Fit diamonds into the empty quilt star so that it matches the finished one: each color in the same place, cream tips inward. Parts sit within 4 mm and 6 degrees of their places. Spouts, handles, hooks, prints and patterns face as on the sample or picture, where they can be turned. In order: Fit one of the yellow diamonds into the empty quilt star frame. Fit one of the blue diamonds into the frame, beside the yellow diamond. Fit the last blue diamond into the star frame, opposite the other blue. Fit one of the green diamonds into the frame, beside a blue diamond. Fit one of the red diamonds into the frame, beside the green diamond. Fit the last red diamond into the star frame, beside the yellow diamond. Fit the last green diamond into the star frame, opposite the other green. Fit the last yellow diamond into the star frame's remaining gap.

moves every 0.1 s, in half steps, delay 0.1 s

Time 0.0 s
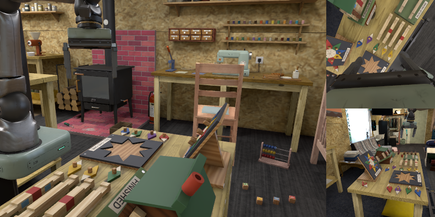C515 R449527422505598479403500475110e365469475

hold
B500495500
B500484500
B500469500
B500456499
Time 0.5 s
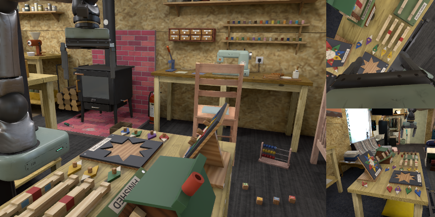C515 R447527418505598479403500475110e364469472

B501447499
B501444499
B500446500
B500453500
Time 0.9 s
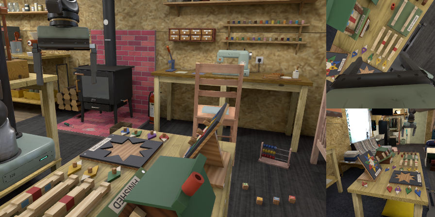C515 R439527395505598479403500475110e357469452

B500465499
B500480499
hold
hold
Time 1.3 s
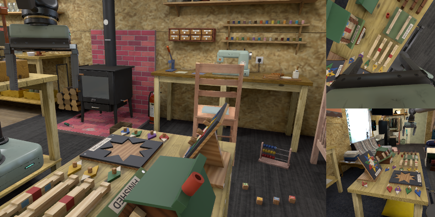C515 R434527382505598479403500475110e351469436

hold
hold
hold
R500502515497496499460
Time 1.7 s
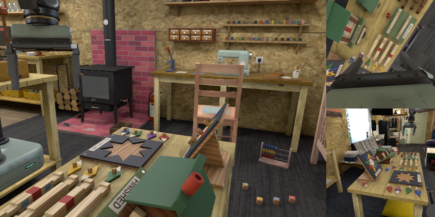C515 R435527383505598479403500475110e351469437

R498506531495490498460
R495508552490486498460
R495512567488482496460
R494512578485478495465
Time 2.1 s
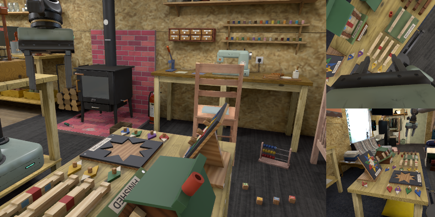C515 R434528392509596474406500467049e346468440

R494512585484476494500
R496514588486476493500
R496514588486476493500
R496512588487474490500
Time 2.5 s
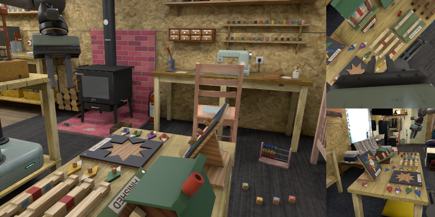C515 R433531411519592466413500450029e334469447

R497512592487474490500
R496512595487476490500
R496512595487476490500
R495512597489476489500
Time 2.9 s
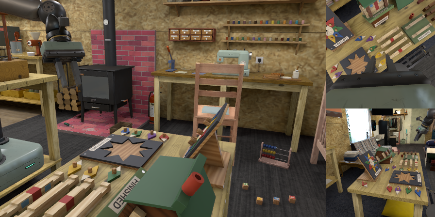C515 R432535434535585461426500433029e322471451

R498512598489476489500e474506495
R496512599490476487500e484502478
R495510602490476487500e492500482
R494510604490476487500
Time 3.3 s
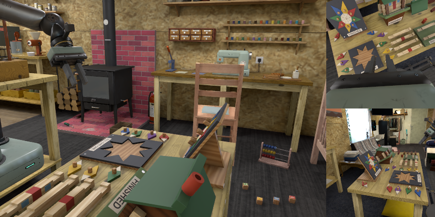C515 R431537453548579461438500422029e318472450

R494512604492476486500
R493510594493478488500
R495508582495480489500
R496506562497486493500
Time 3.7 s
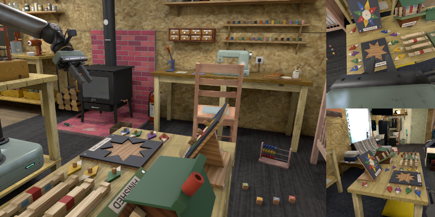C515 R429539475562571466452500412029e319472450

R495504539498490496500
R499502518
hold
hold
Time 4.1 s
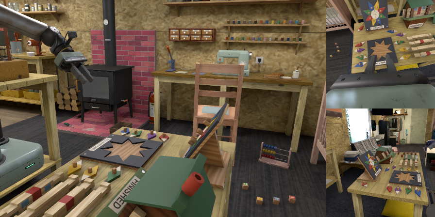C515 R429540483566568469458500409029e321471450

hold
R500500500
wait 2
R499518487499508498500
R497540471499516498500
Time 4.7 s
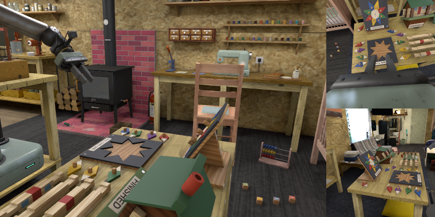C515 R429540482566568469457500410029e321471450

R493562457499524498500
R490576446499530498500
R490582439499534498500
R489584437497534499500
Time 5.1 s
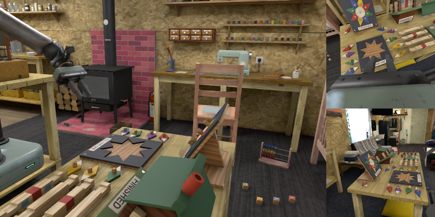C515 R427555472559567455440500420029e327470452

R491584441497534499500
R489584442498534496500
R488584440498534496500e667520444
R489582442497534499500e658534454
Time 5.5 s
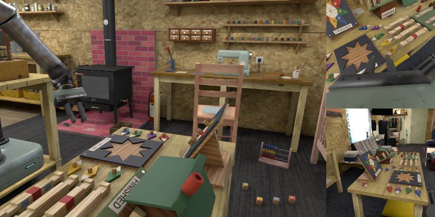C515 R424573458547565440421500438029e354469446

R491576447497530499500e629540472
R491564456497526499500e598540485
R493546468500520500500e565530490
R497530477500512500500
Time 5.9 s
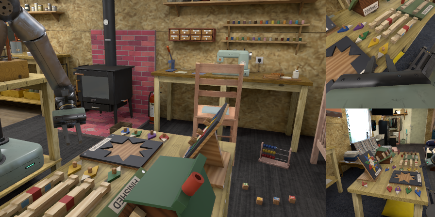C515 R422590447532564430409500458029e386479438

R498514490500506500500
R499504498
hold
hold
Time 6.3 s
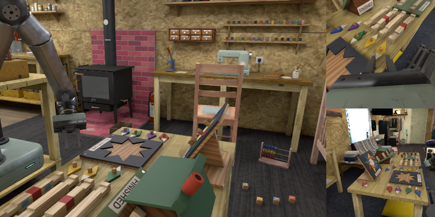C515 R422592446530564429408500460029e388480438

R500500500
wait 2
R510502476
R519508451
R522516443
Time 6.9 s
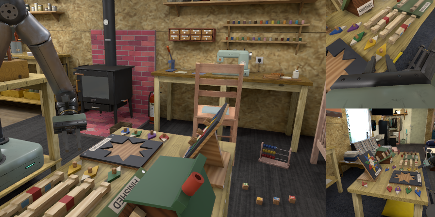C515 R424592442530564429408500460029e388480437

R522522450
R515524463
R507522480
R504514494
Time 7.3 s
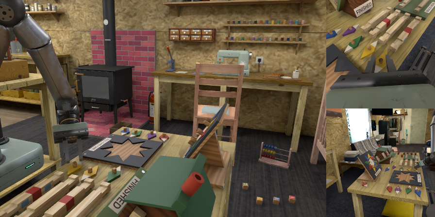C515 R427597432530564429408500461029e390481432

R502506499
hold
hold
R500500500500500500471
hold
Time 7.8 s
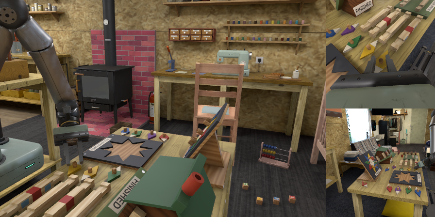C515 R428598432530564429408500460029e392483432

hold
hold
R500498500
R500486500
R500472500
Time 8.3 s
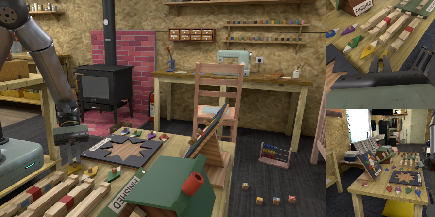C515 R428598432530564429408500460012e392482432

R498462501
R500462500
R500476500
hold
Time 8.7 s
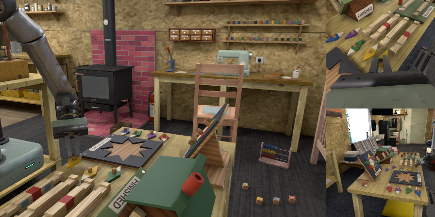C515 R428591432530564429408500460012e382477433

hold
hold
R513486505500492500500
R528474515502484499500
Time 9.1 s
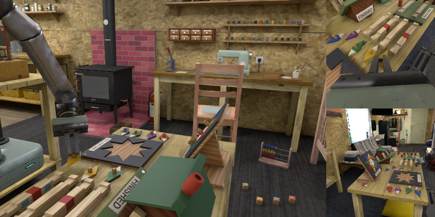C515 R428590432530564429408500460012e381477433

R540482524504476498500
R551494529504470500500e497500493
R556500531504468500500
R559500532504466500500
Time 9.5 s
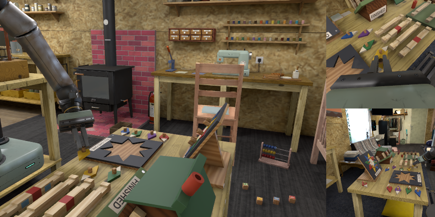C515 R436586437542565437416501445012e377475434

R559500532504466500500
R556500531506466500500
R554500532506466500500
R557500533504466500500
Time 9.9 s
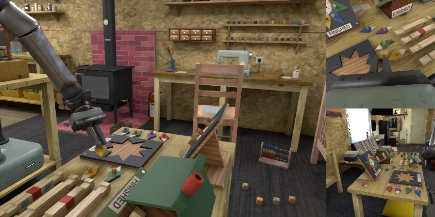C515 R449586444556568452433503426012e378475431

R557502533503466503500
R557500533505466502500
R554500532505466502500
R553500530503468503500e519514473
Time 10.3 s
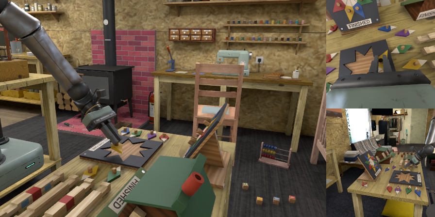C515 R462586451565570470454505411012e380477428

R551504529503470503500
R542508524503474501500
R529510518503482501500
R518510512503490501500
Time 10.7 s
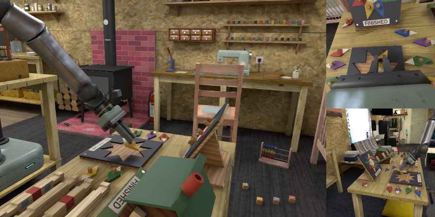C515 R473588457568572487475506403012e385480423

R509506505
hold
hold
hold
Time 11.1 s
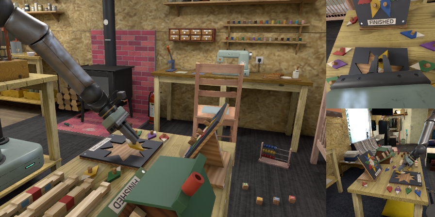C515 R475589459568572491480507402012e388482421

hold
R498514501
R498528501
R500526500
R501516497
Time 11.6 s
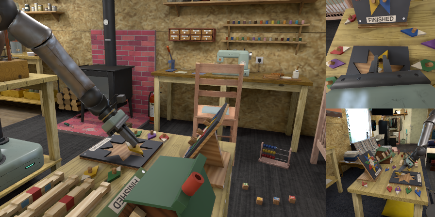C515 R475593459568572491480507402012e390484420

R506510493
R511506489
R508504492499500498500
R504506498496500495500
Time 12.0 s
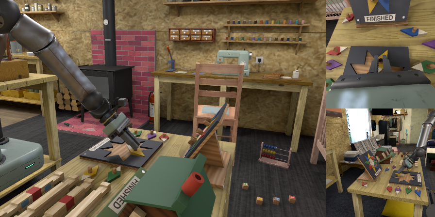C515 R476594457569572491480507402012e393486419

R502510499492500492500
R502510499490500491500
R502510499490500491500
R502508499492500490500
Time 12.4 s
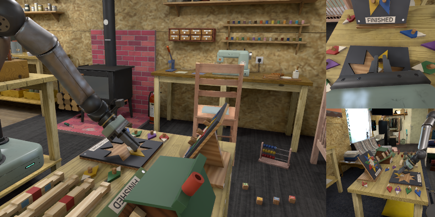C515 R476596458573567487480502402012e396487419

R502504499495500493500
hold
hold
R503502497500500500517
hold
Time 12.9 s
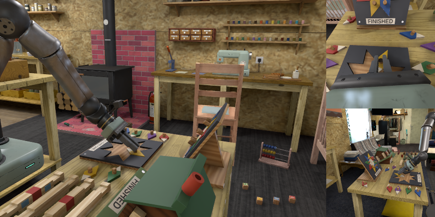C515 R476596458575564485480499402012e398489420

hold
hold
R500496500
R500482500
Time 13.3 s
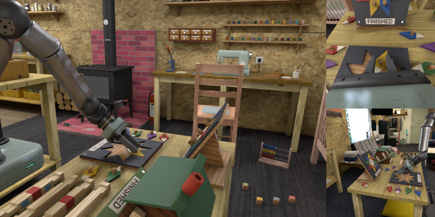C515 R476596457575564485480499402029e398489420

R499468498
R502472480
R508482458499498498500
R511490433500496496500e473494461
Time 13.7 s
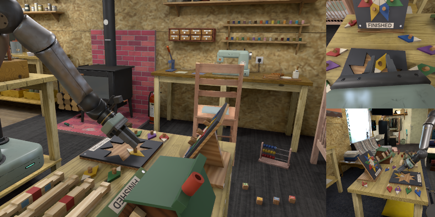C515 R476591456575564485480499402029e393485421

R513496417500494496500
R514500408500494496500
R514500410498494496500
R512500419498494496500
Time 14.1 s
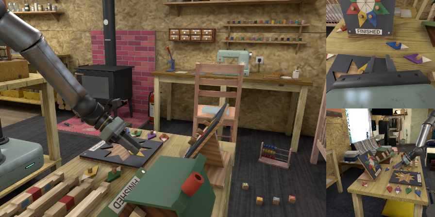C515 R479590438578561488484500401029e387485411

R510500431500496496500
R507502449
R506504467499498498500
R503504486
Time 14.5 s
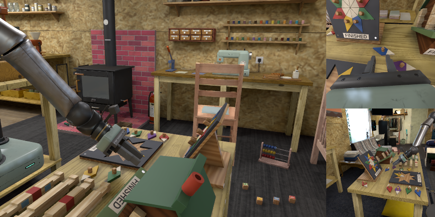C515 R482590422580559490487500401029e383487401

R500502496
R500500500
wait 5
R501500502
hold
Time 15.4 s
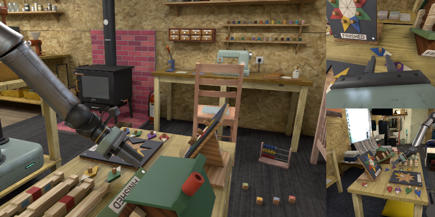C515 R482591421580559490488500401029e383487400

hold
hold
R525502498
R552508494
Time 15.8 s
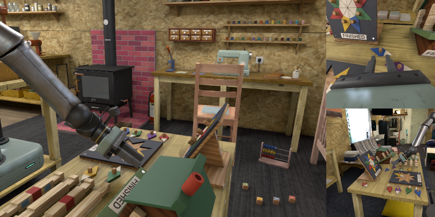C515 R482591421580559490488500401029e383487400

R560518494
R554524495
R539526495
R520524496
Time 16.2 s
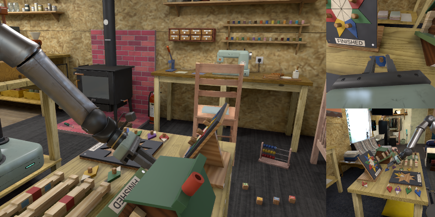C515 R495595420580559490488500401029e391493399

R508514499
R503508501
hold
hold
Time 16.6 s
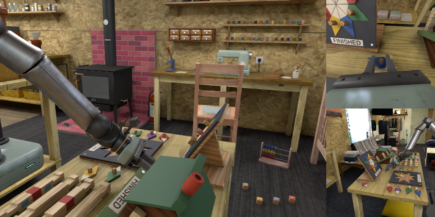C515 R497598420580559490488500401029e395497397

R500498500500500500471
hold
R500500500
hold
R500498500
R500486500
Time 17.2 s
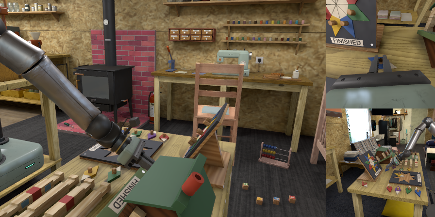C515 R497598420580559490488500401012e395497397

R500472500
R500462500
R500462500
R500476500
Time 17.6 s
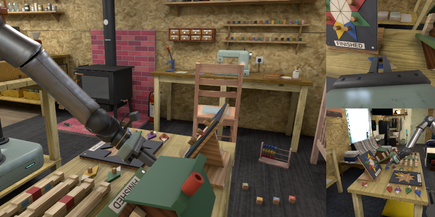C515 R497593420580559490488500401012e392493400

R500492500
hold
hold
R494486511500508500500
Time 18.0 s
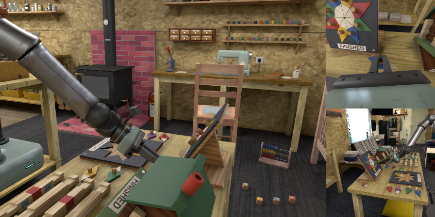C515 R497589420580559490488500401012e390491402

R489476526499516503500
R483482542497524503500
R479496550497532503500e518488564
R477500555495534504500e526498557
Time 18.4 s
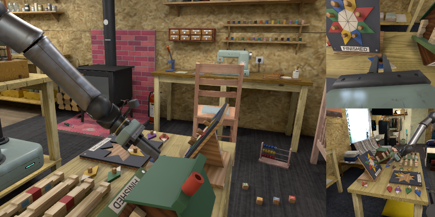C515 R495586425578560481477499403012e390486412

R475500556495534504500
R475502556497534503500
R477502555497534503500
R477502555498534505500
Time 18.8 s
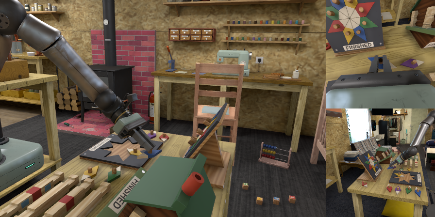C515 R489586437569561460453495412012e396487423

R475500556498534505500
R475500556498534505500
R477502555498534505500
R477502555498534505500
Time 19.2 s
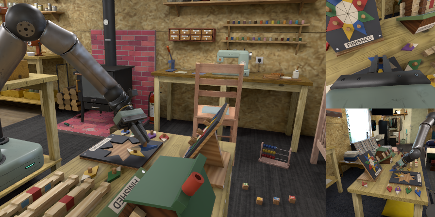C515 R484586450554562443432492427012e404491434

R475502554498534505500
R477504549499530503500
R483508542499526503500
R488510529499518503500
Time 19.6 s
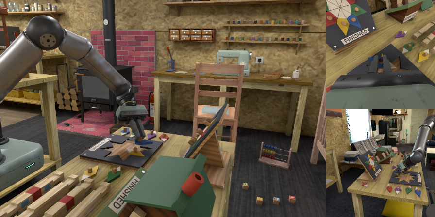C515 R479586461536563431416489447012e411498444

R492512518501510502500
R496520506e516518502
R501528502
R502526499500500500500
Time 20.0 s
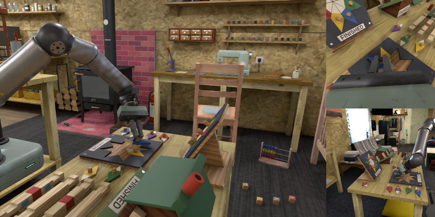C515 R477590466528563428412487455012e415502448

R503518501
R509510501
R515506500
R511504500501500497500
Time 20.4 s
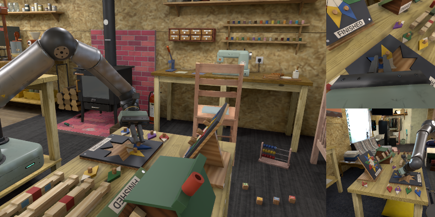C515 R478594466528563428412487455012e417505448

R504506500500500494500
R500508500500500489500
R500508500501500487500
R500508500503500486500
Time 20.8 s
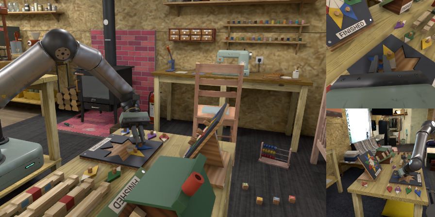C515 R479595466531562428411491455012e418506449

R500506500503500486500
R500504500
hold
hold
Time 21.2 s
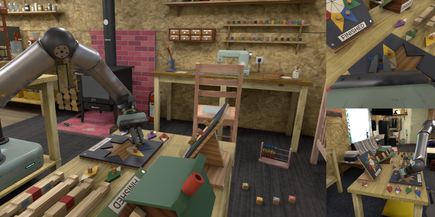C515 R478596466536560428411500455012e417505450

R502502499500500500517
hold
hold
hold
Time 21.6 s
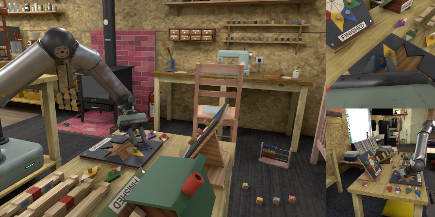C515 R478596466536560428411500455029e417505450

R500490500
R500474500
R495468513502502499500
R487478536505504502500
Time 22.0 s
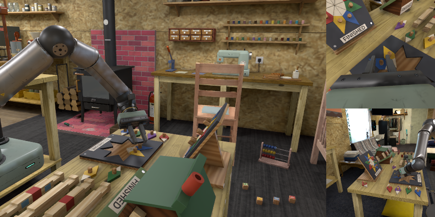C515 R478592466536560428411500455029e416503449

R476490562509506505500
R465496584511510506500e507516532
R462500596514512507500e511522537
R463502600516512506500e509522542
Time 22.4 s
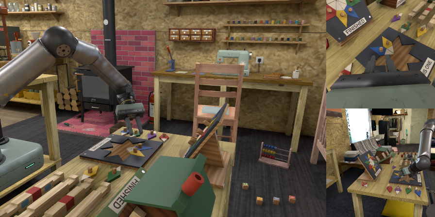C515 R472590481530566431408500460029e415504454

R461502599516512506500
R461502599516512506500
R461502599517512504500
R462502600517512504500
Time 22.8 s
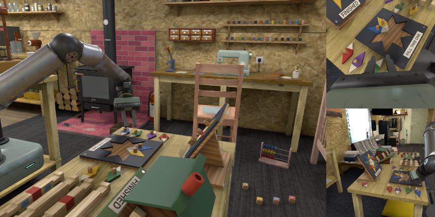C515 R464591504520575437405500469029e417509464

R463504593515510505500
R467502583514510503500e502526540
R473502565512508502500
R483504544508506503500
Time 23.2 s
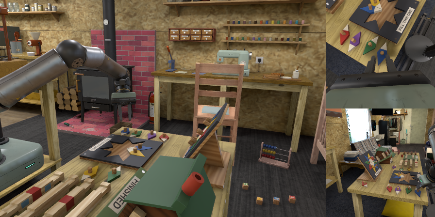C515 R455591525513583445403500478029e416515476

R489504526
hold
R500500500502500499500
hold
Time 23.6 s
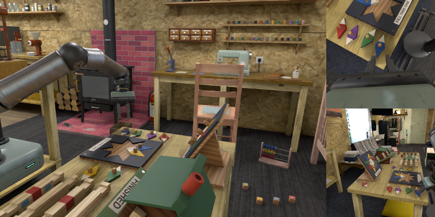C515 R454592528511584447402500479029e416516479

hold
hold
R506504474
R512508450
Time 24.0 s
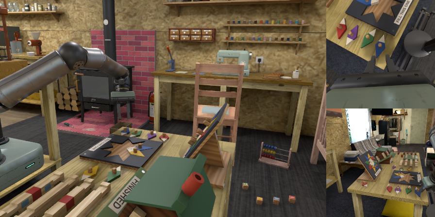C515 R454592527512584447402500479029e416516478

R513516438
R512524445
R510526461
R504524479
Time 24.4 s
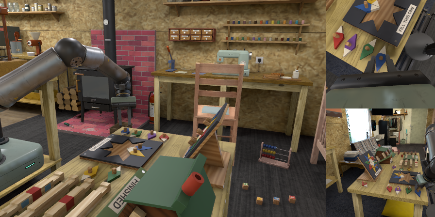C515 R457596515512584447402500479029e418512469

R501516491
R501506497
hold
hold
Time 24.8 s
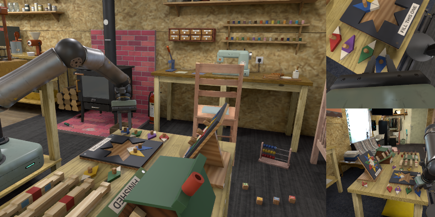C515 R457599513512584447402500479029e419513468

R500500500500500500471
hold
hold
hold
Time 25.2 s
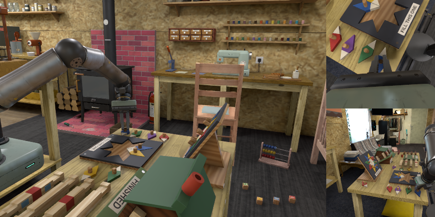C515 R457599513512584447402500479012e419513468

R500498500
R500488500
R500474500e497492493
R499464498
R499462498
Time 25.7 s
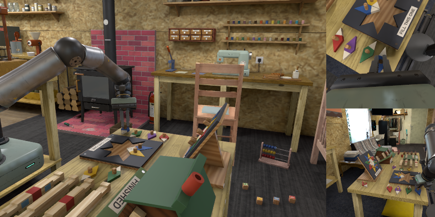C515 R457595513512584447402500479011e418512467

R500476500
R500492500
hold
hold
R501486493500492500500
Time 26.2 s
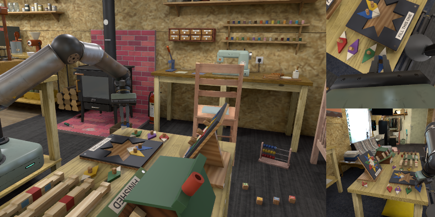C515 R457590513512584447402500479011e417510466

R500474485498482501500
R499480477498474501500
R500494470497468499500
R501498465497464499500
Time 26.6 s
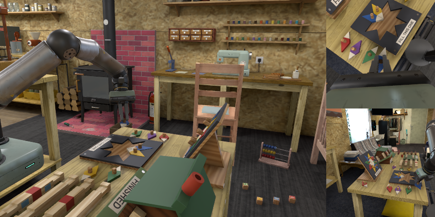C515 R457587510518584448406500467011e414505463

R501500467498464501500e485472459
R501500467496464502500e485476459
R500500468496464500500e481472458
R498498468497464499500e476470458
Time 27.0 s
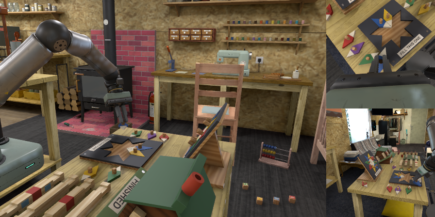C515 R458587502532583453418499442011e411498454

R500500468497464499500e473470457
R500500468497464499500e472470458
R500500468497464499500e470470458
R500500468499464498500e467472457
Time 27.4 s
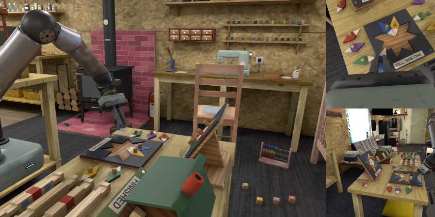C515 R457587495545581462438498422011e405492445

R500500468499464498500
R498498468497464499500
R498498468497464499500
R498500468499462498500
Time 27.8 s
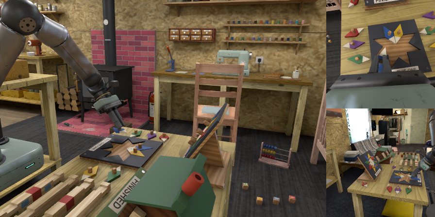C515 R457587488554580475462497407011e397486436

R498500468498462496500
R498500468498464496500e455480465
R500500468499464498500e455482465
R499498466499464498500e453482470
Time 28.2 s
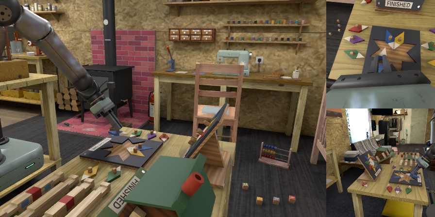C515 R456587481561579491490496401011e387480428

R496498469499464498500e454484472
R498500468500464496500
R498500468500464496500
R497504471499468498500
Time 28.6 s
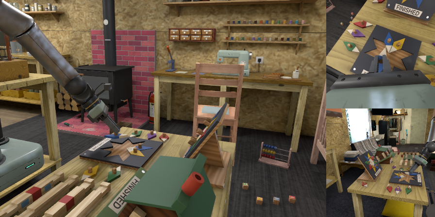C515 R456586474563577508518496402011e377477421

R496508476499472498500
R497510482500480500500
R500512489502488499500
R500520496
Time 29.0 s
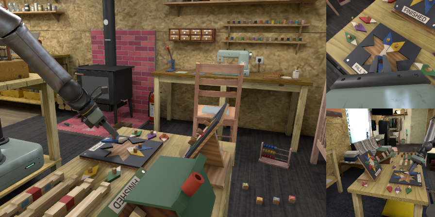C515 R455588468561577521538495408011e373478414

R501528497500500500500
R500524500
R497518499
R489510500
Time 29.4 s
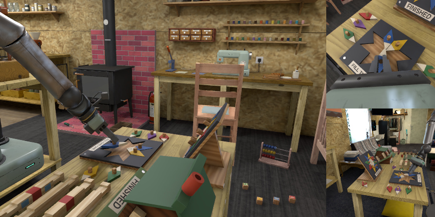C515 R455593468560576523540495409011e379483407

R485504500
R488504498499500503500
R496508500500500504500
R500512500498500512500
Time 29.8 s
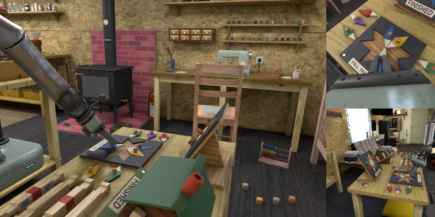C515 R453594468560577522540495409011e380483405

R500510500498500516500
R499510498498500516500
R500506500501500513500
R500502500
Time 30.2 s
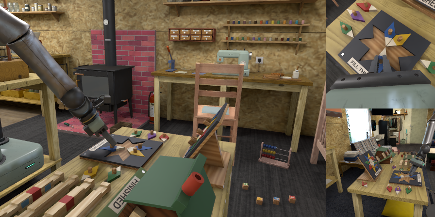C515 R453596468552583522541499409012e379479415

R500500500
hold
hold
R500500500500500500517
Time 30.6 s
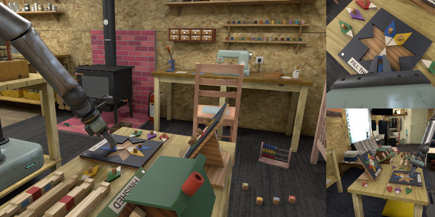C515 R453597468550584522541500409012e378478418

hold
hold
hold
R500492500
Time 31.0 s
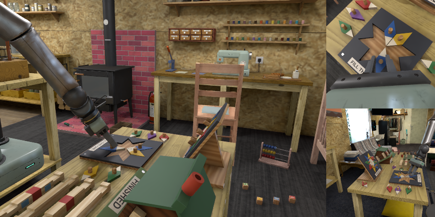C515 R453597468550584522541500409029e378478418

R498478501499500503500e469476545
R500470506500500500500e465476547
R504478520502498495500e482490525
R504488531503498492500e505504491
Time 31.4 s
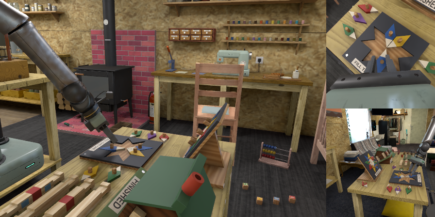C515 R453592469550584522541500409029e373475425

R505494550505496487500e534524447
R511496569509494481500
R516494584512494478500
R513494590513494475500
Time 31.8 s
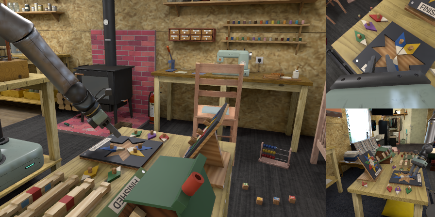C515 R455591481558576528544500410029e381480416

R510496582512494478500
R510498572511494480500
R509500557508496484500
R505506537504498490500
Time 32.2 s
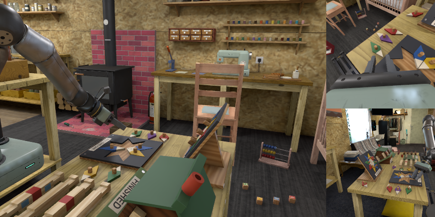C515 R457590499568563537548500412029e399493410

R502506521502498495500
R501502508
hold
hold
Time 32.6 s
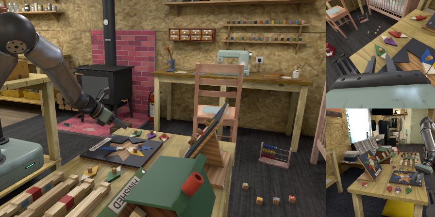C515 R458591503570560539549500413029e405498411

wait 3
R501500497
hold
hold
R503502503
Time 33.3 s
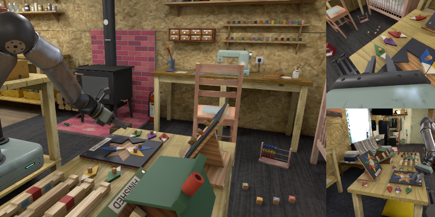C515 R458591502570560539549500413029e405498411

R522504512
R542508524
R551516529
R547524526
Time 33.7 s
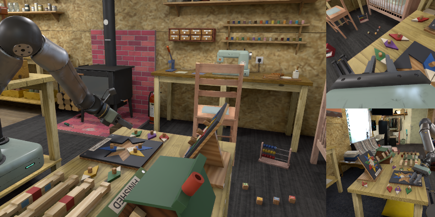C515 R465592506570560539549500413029e408500413

R534526519
R517524510e527532502
R508514503
R503506501
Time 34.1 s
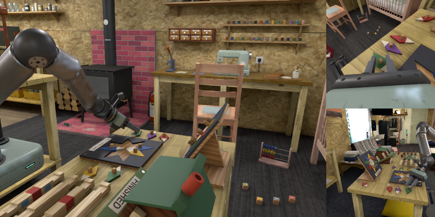C515 R471598510570560539549500413029e415507416

hold
hold
R500500500500500500472
hold
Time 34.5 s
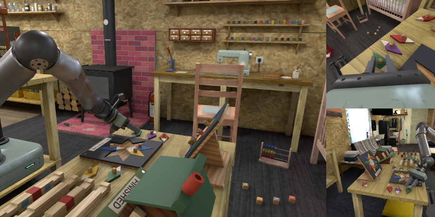C515 R471598510570560539549500413029e416508416

hold
hold
R500498500
R500486500
R500472500
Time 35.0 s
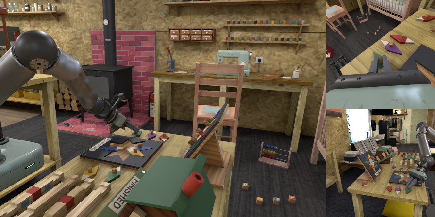C515 R471597510570560539549500413012e415507416

R500464500
R500462500
R500476500
R500492500
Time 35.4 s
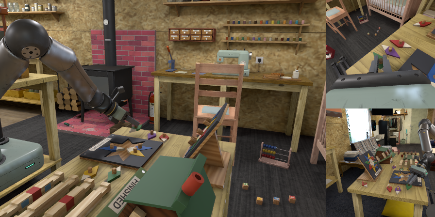C515 R471590510570560539549500413012e411501417

hold
hold
R501486482498504501500
R503474460497508503500
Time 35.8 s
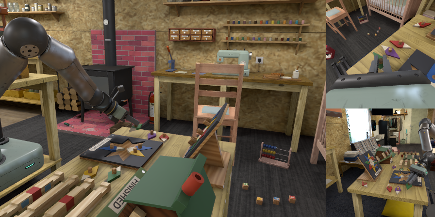C515 R471589508570561538548499412012e408499417

R504480438495512504500
R508496421492516506500
R508502414492518506500e460472486
R509502416492518506500e462476487
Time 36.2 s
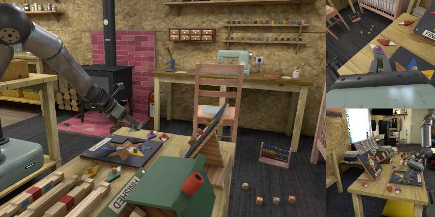C515 R472586494571564528539497408012e400492415

R509504423492516506500e469480493
R505508435493514505500
R504512453495510504500
R502514473497506503500
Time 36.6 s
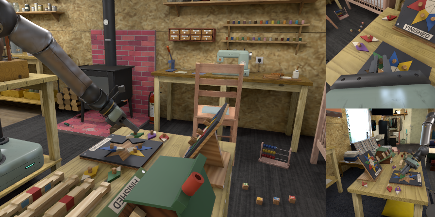C515 R474588478571568517529493404012e394488413

R502520488
R500528496
R500526500
R502516504
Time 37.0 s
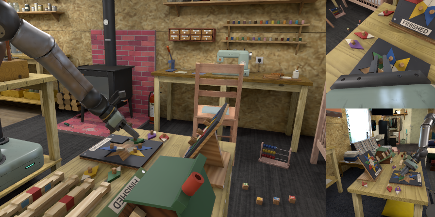C515 R474592476571569515527493404012e396490411

R506508508
R511506511
R508506508501500497500
R503506503504500494500
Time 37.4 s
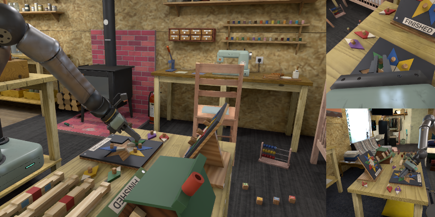C515 R475595478571569515527493404012e400493411

R502508499508500492500
R502510499510500492500
R502508499511500491500
R502506499510500492500
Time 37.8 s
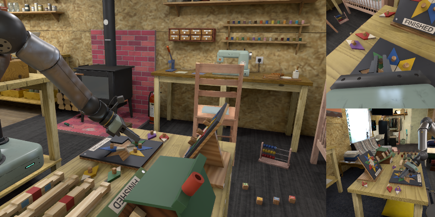C515 R475596477576562520527498404012e403499404

R502504499507500495500
hold
hold
R500500500
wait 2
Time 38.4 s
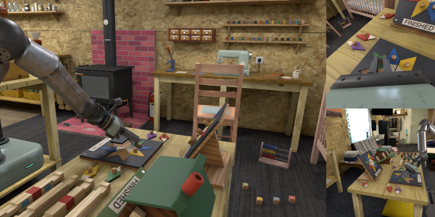C515 R475596477577560522527500404012e403502402

hold
R500500500500500500517
hold
hold
hold
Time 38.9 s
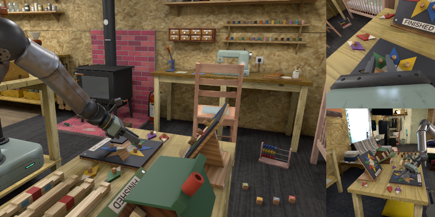C515 R475596477577560522527500404029e403502402

hold
R503486501
R503470503
R514470524499504498500
R532482552499508498500
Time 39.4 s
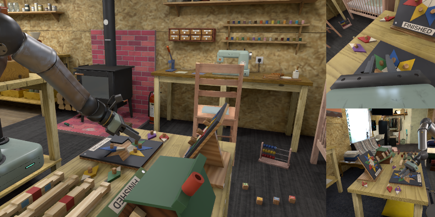C515 R476591479578560520525500403029e402498405

R544492575499512498500
R547496582501516497500e560528577
R539502573501514497500e552530563
R527504549500508500500e534524546
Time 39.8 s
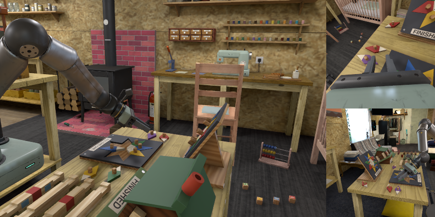C515 R485590495580559514517500401029e410501417

R514502524500504500500
hold
hold
hold
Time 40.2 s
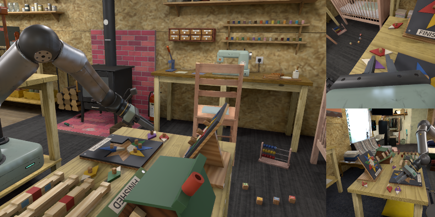C515 R488591499580559511514500401029e415504423

hold
R526502505
R551508507
R560518508
R555524507
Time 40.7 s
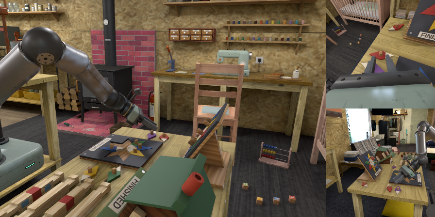C515 R493592500580559511514500401029e417506424

R539526505e526536506
R521524504
R507516501
hold
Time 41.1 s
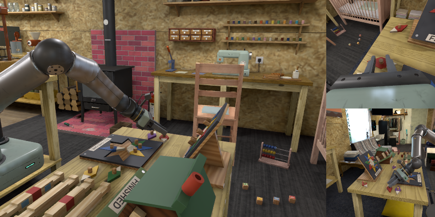C515 R502597501580559511514500401029e422513426

hold
hold
R500500500500500500471
hold
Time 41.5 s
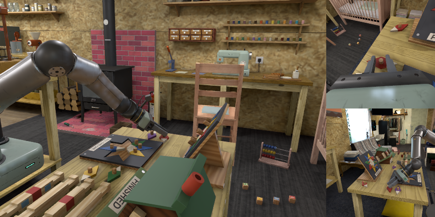C515 R502598501580558511514500401029e423514426

hold
hold
R500492500
R500480500
R500468500
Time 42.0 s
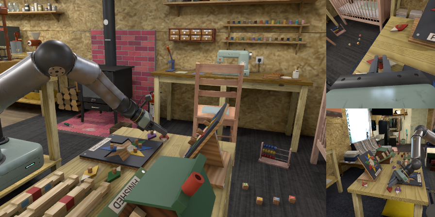C515 R502597501580559511514500401012e422514426

R500462500
R500466500
hold
hold
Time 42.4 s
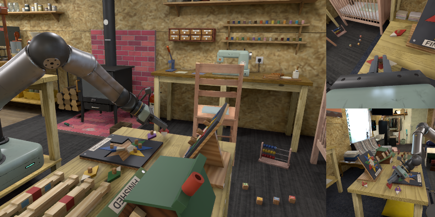C515 R502590501580559511514500401012e419508427

R500500500
hold
R489492494
R471480482497500499500e478476483
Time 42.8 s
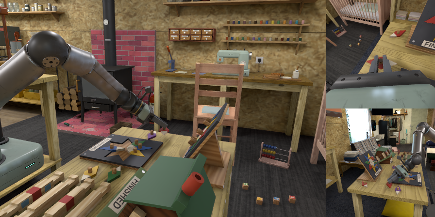C515 R502589501580559511514500401012e419508427

R445478467493498499500e461462475
R422490452489496500500e450452469
R410498444489494500500
R407500443489494500500
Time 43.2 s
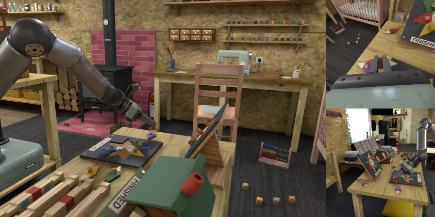C515 R486586491581558510517494402012e408497420

R411504448490496502500
R420506453492496501500e451466481
R439510463494496500500e466480481
R460512476496498500500
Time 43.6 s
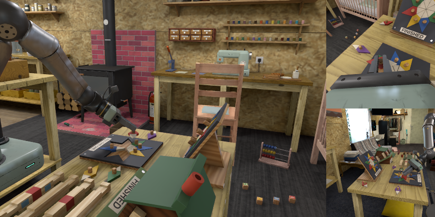C515 R470587482580559509520488403012e398490416

R480518489
R491526495498500501500
R499528498
R501522502
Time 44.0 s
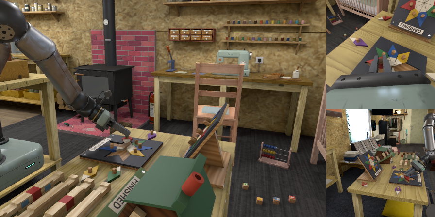C515 R466591479580559508520486403012e398491414

R500512506
R499506513
R500506515
R500508506504500500500
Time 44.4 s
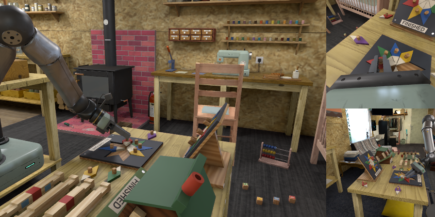C515 R465594481580559508521486403012e402494415

R503506501509500501500
R502508499513500501500
R502508499515500500500
R502508499515500500500
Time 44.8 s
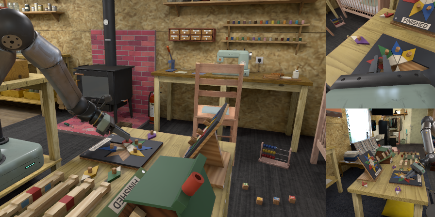C515 R465595481580559514520495402012e404497411

R502504499511500500500
hold
hold
R503500501500500500517
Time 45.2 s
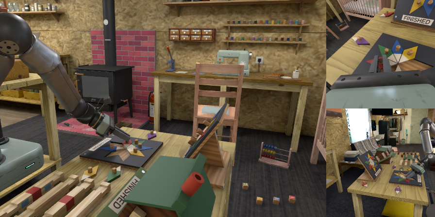C515 R465596481580558516520500402012e404498408

hold
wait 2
R500498500
R500484500
R503470501e476478499
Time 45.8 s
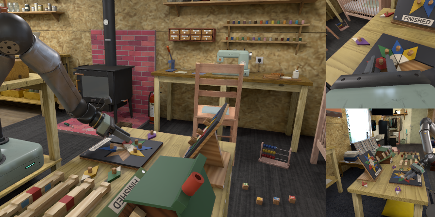C515 R466596481580558516520500402029e404498408

R520472502500504500500
R545482503500512500500
R568492507500518500500
R584498510500522500500
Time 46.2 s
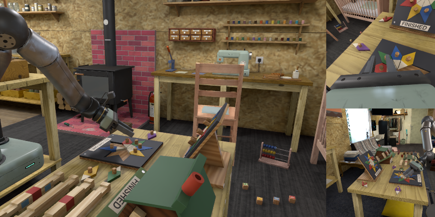C515 R471591481580558513516500401029e402495411

R591500510500524500500e549534536
R591498510499524498500e549538534
R592500507499524498500e547540539
R591500510500524500500e544542543
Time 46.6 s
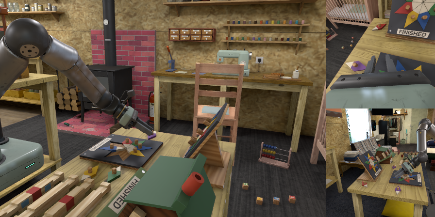C515 R490590483581558499498500400029e412502419

R591500510502524499500e544544544
R591500510501524497500e543548547
R591500510499524498500e541552552
R588500509500524500500e538556556
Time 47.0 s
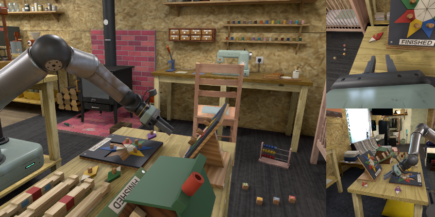C515 R511590486580558484480500402029e422512429

R581500508500522500500e533554553
R568500508499518498500e527552549
R550502505499512498500
R533504501499508498500
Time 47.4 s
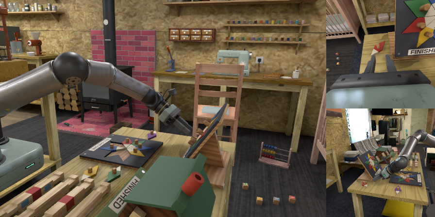C515 R528590488576558471464500407029e429524440

R516500502
R505500502
hold
hold
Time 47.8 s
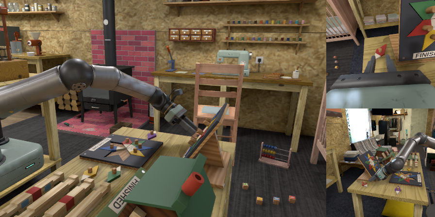C515 R533591488575557468461500408029e431528444

hold
R524504490
R548508480
R557518476
R554522478
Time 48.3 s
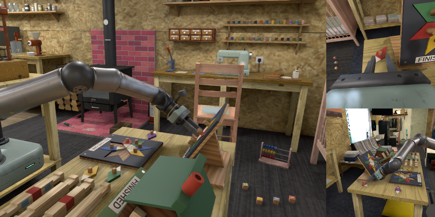C515 R538592486575557468461500408029e432531445

R540526486e514544507
R521524493
R507516497
hold
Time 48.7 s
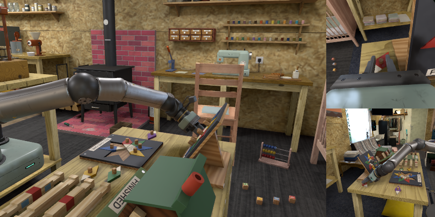C515 R547597483575557468461500408029e435540447

R500500500
hold
R500500500500502500471
hold
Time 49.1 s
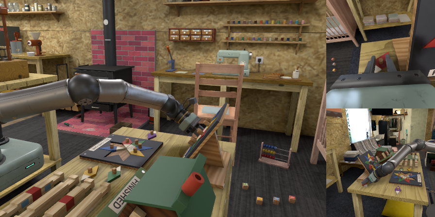C515 R547598482575557468461500408026e435540447

hold
hold
R499494498
R500480500
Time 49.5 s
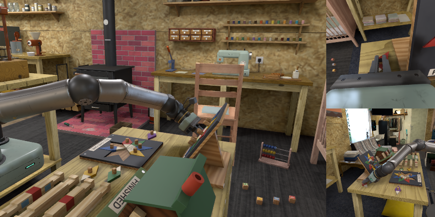C515 R547598483575557467460500408010e435540448

R500466500
R500460500
R499468498
R500484500
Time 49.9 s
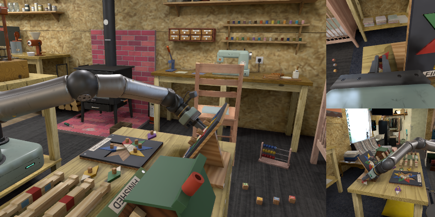C515 R547590482575557467460500408009e434537447

hold
hold
hold
R479486507
R452476514
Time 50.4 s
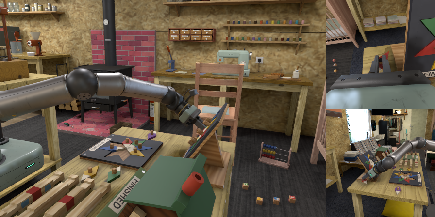C515 R547589483575557467460500408009e433536447

R423478519e481444469
R404494518501502502500e478444468
R392500510503510503500e474444478
R390500500503516503500e474450485
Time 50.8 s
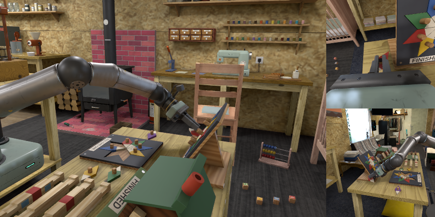C515 R531586486575557467460500408009e429524442

R392502486506520504500e475454482
R394502475506522504500e474454478
R396502463506522504500e470456475
R398502453506522504500e468456470
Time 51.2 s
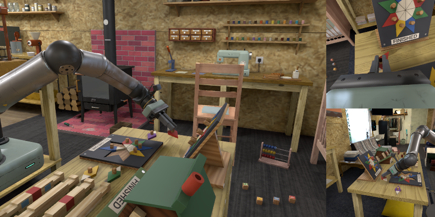C515 R507586484570560460448503415009e423513437

R403500443505522502500e467458466
R409500436505522502500e463458463
R411502433506522504500e460460460
R414502429506522504500e458462461
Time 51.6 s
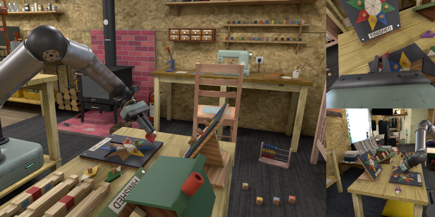C515 R486586472562562452435506424009e415503430

R425504434505520502500e461466464
R439508441504518500500e466474471
R456510457503512501500e479486481
R473514477503508501500
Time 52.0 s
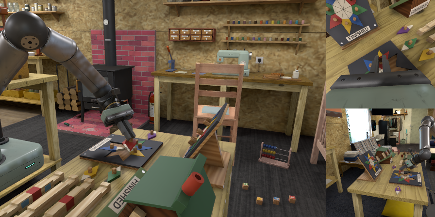C515 R468587456553565446424508435009e406495421

R489520489
R498528496
R500526500
R499518498
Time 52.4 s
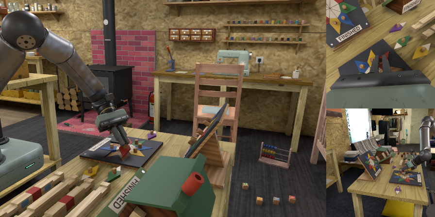C515 R466591454552566445423509437009e407496421

R501508491
R502506484
R502506488498500501500
R500506496494500500500
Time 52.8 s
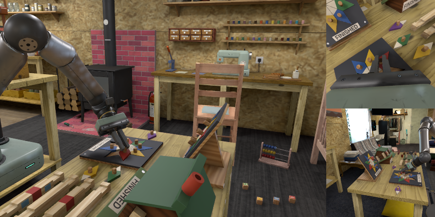C515 R466594452552566445423509437009e408498420

R500508500489500500500
R500508500487500499500
R500508500485500500500
R500508500487500499500
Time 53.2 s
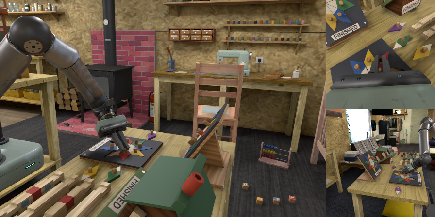C515 R466595452552560440423503436009e412500425

hold
R501502497498500501500
R501502497
hold
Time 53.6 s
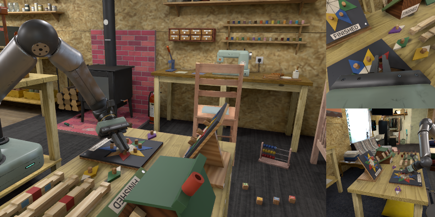C515 R466596452553557437423500436009e413501427

R501502497500500500520
hold
hold
hold
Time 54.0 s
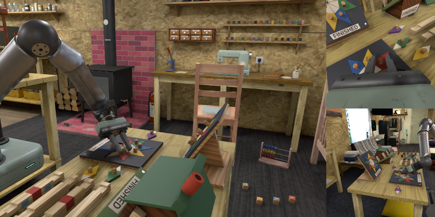C515 R466596452553557437423500436029e413501427

R500498500
R500484500
R497468497e480482489
R479470476501496502500
R461482449503490503500
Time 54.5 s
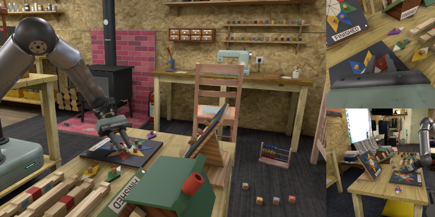C515 R466593452553557437423500436029e411499426

R448492433503484503500
R443498426504482505500e418450449
R452502442504486505500e431464459
R469506463503492503500
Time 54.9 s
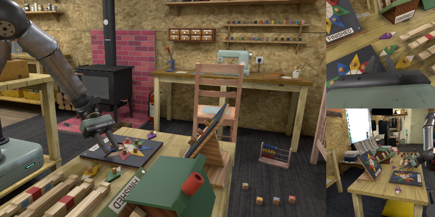C515 R455590438557560444430500428029e395488416

R487504484
R495500493
hold
hold
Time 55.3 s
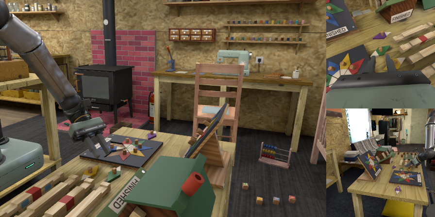C515 R451591433559562448433500426029e389485413

hold
R520504481
R539508464
R545516457
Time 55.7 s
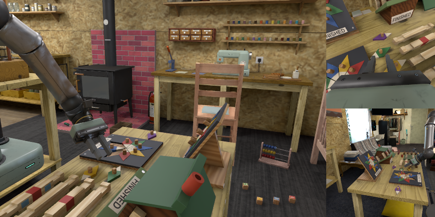C515 R455592429558562447433500426029e390486411

R541524463
R530528473
R515524485e522526480
R505514496499498498500
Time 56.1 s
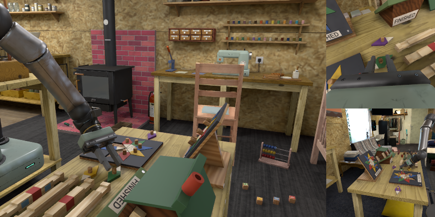C515 R462597423558562447433500426029e393491407

R502506499
hold
hold
R500500500500500500471
hold
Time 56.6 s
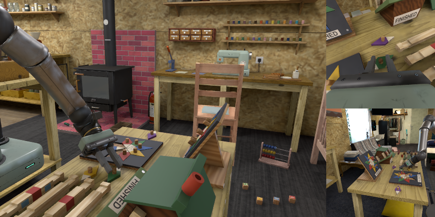C515 R462598423559561448433500425029e395493405

hold
hold
R500498500
R500488500
R500474500
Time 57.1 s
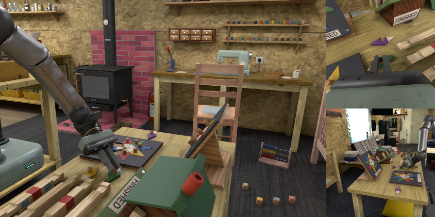C515 R462598423559561448433500425012e395493405

R500462500
R500460500
R500474500
hold
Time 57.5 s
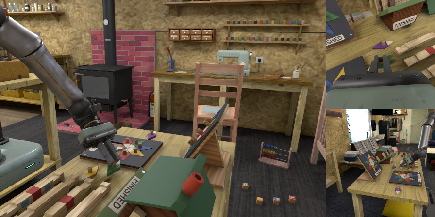C515 R462591423559561448433500425012e389487408

R500500500
hold
R499498503500502500500
R499486518502508499500
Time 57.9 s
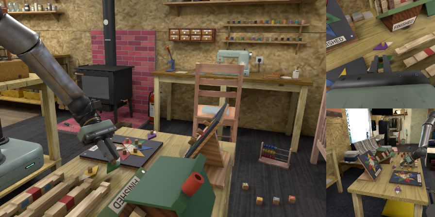C515 R462590423559561448433500425012e388486408

R496476538504516498500
R490484560506526500500e532508530
R487496579510534498500e556524535
R488500585509536496500e564530545
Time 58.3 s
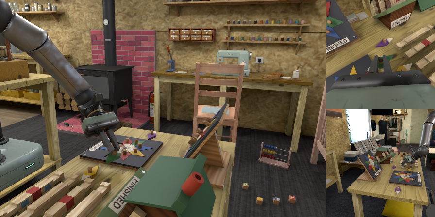C515 R460586433551563442423504437012e391486413

R488502585508536494500e562530550
R488506576507534495500e556530551
R490510565505528496500e546530544
R493510546505518496500e534524529
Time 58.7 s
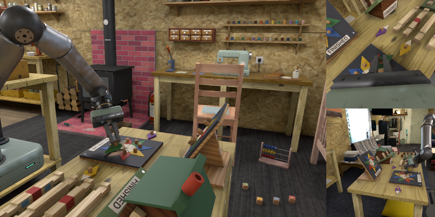C515 R458587451537565434409510459012e404493424

R494512526504512498500
R498520512
R502530504
R500526500
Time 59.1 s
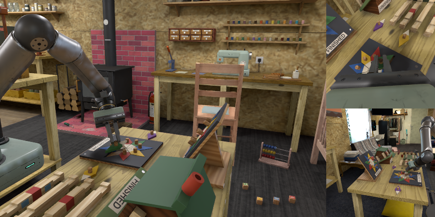C515 R457591457532566432406512467012e410497429

R497516497
R494510492
R491506489
R492506492498500501500
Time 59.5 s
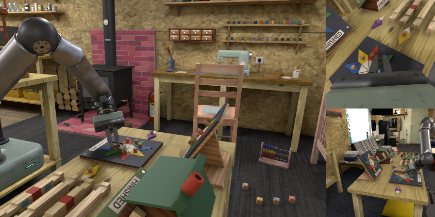C515 R456594455533566432407512467012e412499429

R497506497495500504500
R499508498492500508500
R500510500491500510500
R500510500489500511500
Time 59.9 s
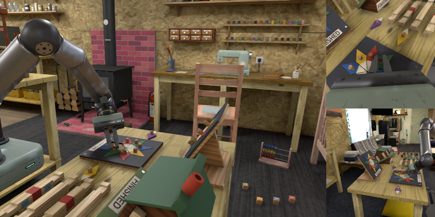C515 R456595455530564430406508466012e413500430

R500508500489500511500
hold
hold
hold
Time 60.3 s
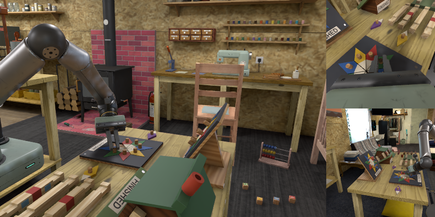C515 R456596456527561426406500466012e416503433

R500500500500500500500
hold
hold
hold
R500500500500500500517
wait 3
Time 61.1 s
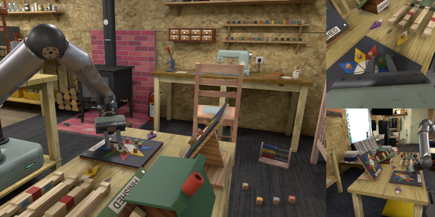C515 R456596456527561426406500466029e416503433

R500494500
R499480498
R492470492
R478476479501496502500
R463486463501492502500
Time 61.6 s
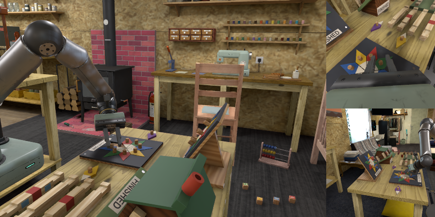C515 R455592455527561426406501466029e413500432

R446494449500492500500e453462465
R438498444500490500500e448460463
R441500447501490502500e446462468
R451500455503494501500e453468476
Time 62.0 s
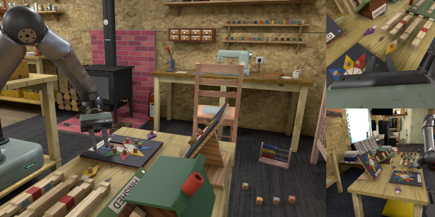C515 R444590445532562428408500460029e403492425

R465504469503496501500
R480504482
R492502492
R499500498498500501500
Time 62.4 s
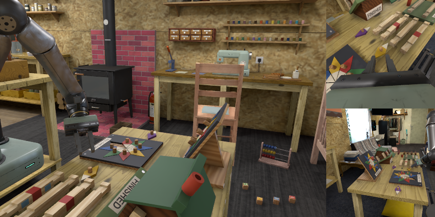C515 R436591437534563430410500456029e395486422

hold
R500500500500500500500
hold
hold
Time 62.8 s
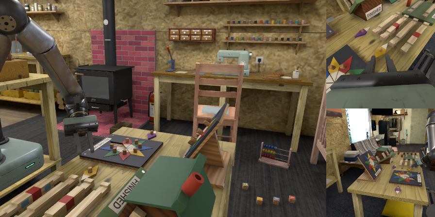C515 R436591437534563430410500456029e395486422

R512504478
R522508454
R526518444
R524524449
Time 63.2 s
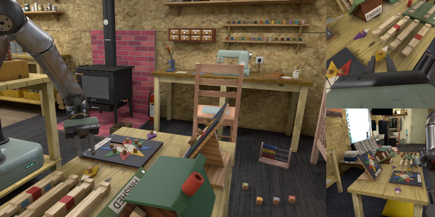C515 R438592432534563430410500456029e394486419

R518526464
R509524481
R504516494
R501506497e506508493
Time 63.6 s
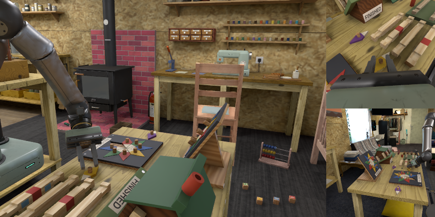C515 R442597424534563430410500456029e397490415

Re501504493
hold
hold
R500500500500500500471
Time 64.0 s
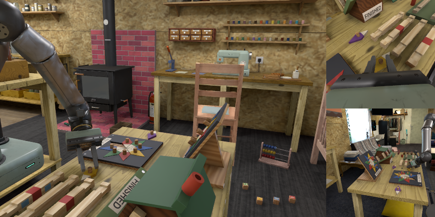C515 R442598423534563430410500456029e397491414

hold
hold
hold
R500498500
R498488501
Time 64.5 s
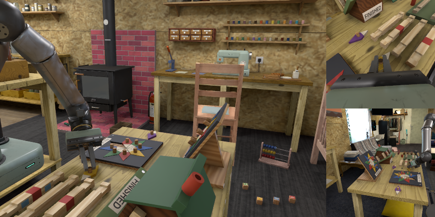C515 R442598423534563430410500456012e398491414

R498474501
R500462500
R500460500
R500476500
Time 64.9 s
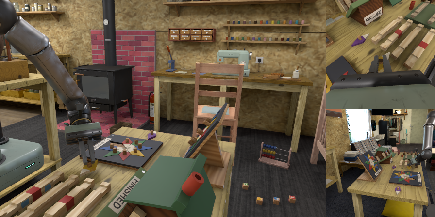C515 R442592423534563430410500456012e392486415

hold
hold
hold
R505484513500492500500
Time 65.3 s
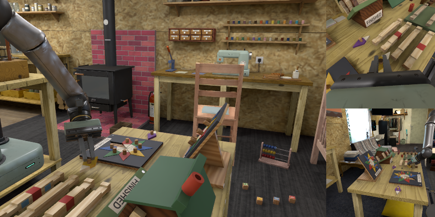C515 R442590423534563430410500456012e389484416

R509474527498484501500
R510480539496476500500e489490511
R515494548496470500500
R518500553496466502500
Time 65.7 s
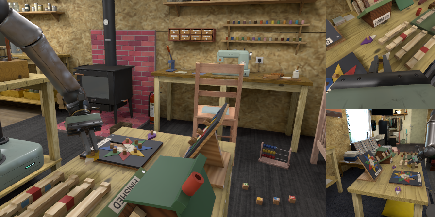C515 R444586430544561434417499444012e386482418

R519500555496464502500
R518500553496466500500
R516500554495466498500e509504505
R516500554497466499500e508506503
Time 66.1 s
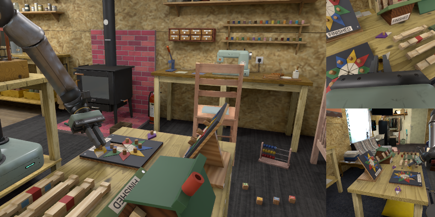C515 R448586442559560446435496424012e388482421

R516500554497466499500e506502504
R517500556497466499500e509502505
R516500554496466500500e508504503
R516500554495466498500
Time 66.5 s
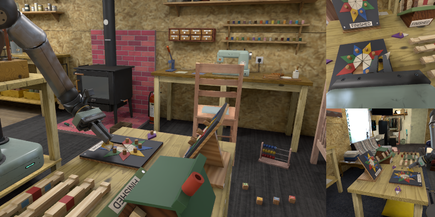C515 R452586456573558464460494409012e390483422

R516500554497466497500
R516500554497464497500
R513500553497466497500
R514504548499470498500e514512492
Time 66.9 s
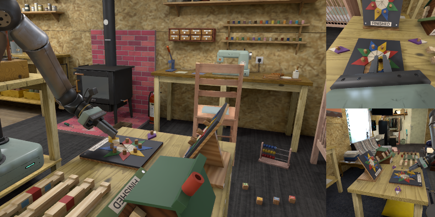C515 R455586466581555480482491402012e391484422

R513508542499474498500e520516490
R508510529499482498500e518514492
R503512518499488498500
R502520506
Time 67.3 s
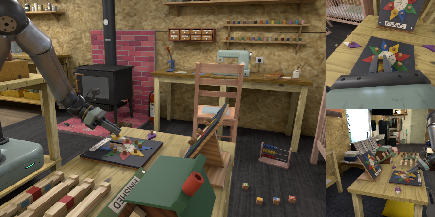C515 R457588475584554494499491400012e395487421

R503528501
R501526502
R498518501
R492510506
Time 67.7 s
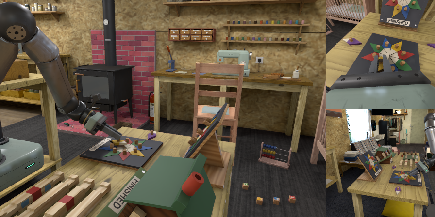C515 R458593475584554495500491400012e401491421

R487504510
R492504506501500502500
R497508503504500505500
R501510502508500510500
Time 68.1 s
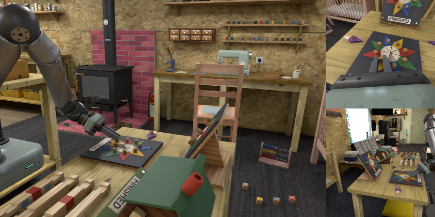C515 R456594476584555495500491400012e403492422

R502510499509500511500
R502510499511500511500
R502508499511500511500
hold
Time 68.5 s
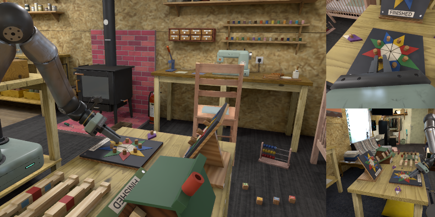C515 R456596476578562500501500400012e400492417

hold
hold
R500500500
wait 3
R500500500500500500517
hold
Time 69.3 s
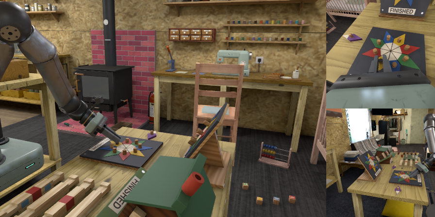C515 R456596476578563501501500400012e400491417

hold
hold
R500494500
R500480500
R497462497
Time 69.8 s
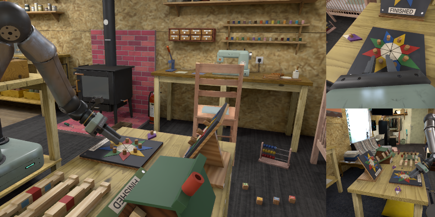C515 R456596476578563501501500400029e399491417

R490446487
R486440478500500500540
R486444478500500500540e402450510
R488450481500500500540e406458518
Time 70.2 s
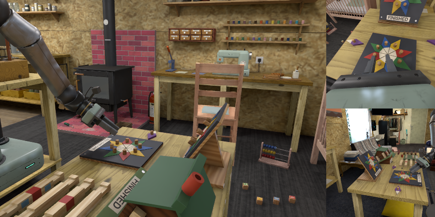C515 R454583473578563500501500400047e378478419

R488452481500500500540e406462524
R486454482500500500538e418474510
R488460481e442490481
R491464484
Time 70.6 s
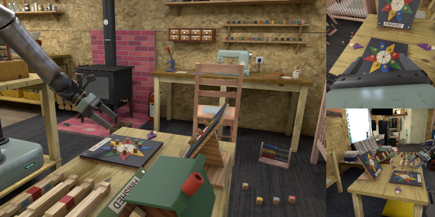C515 R452574469578563500501500400110e363473422

R496478491
hold
hold
hold
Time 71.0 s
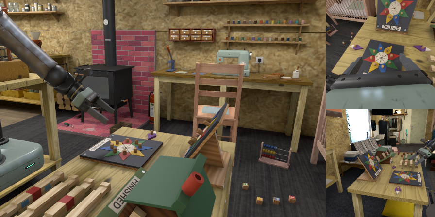C515 R450569467578563501501500400110e358473417

hold
hold
hold
hold
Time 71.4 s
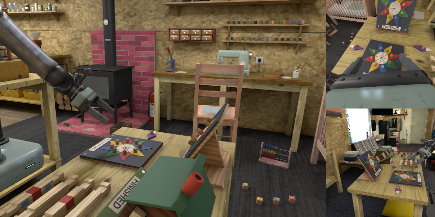C515 R450569467578563500501500400110e358473417

hold
hold
hold
hold
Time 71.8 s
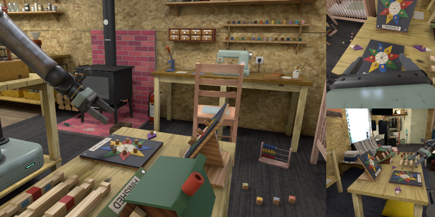C515 R450569467578563500501500400110e358473417

done
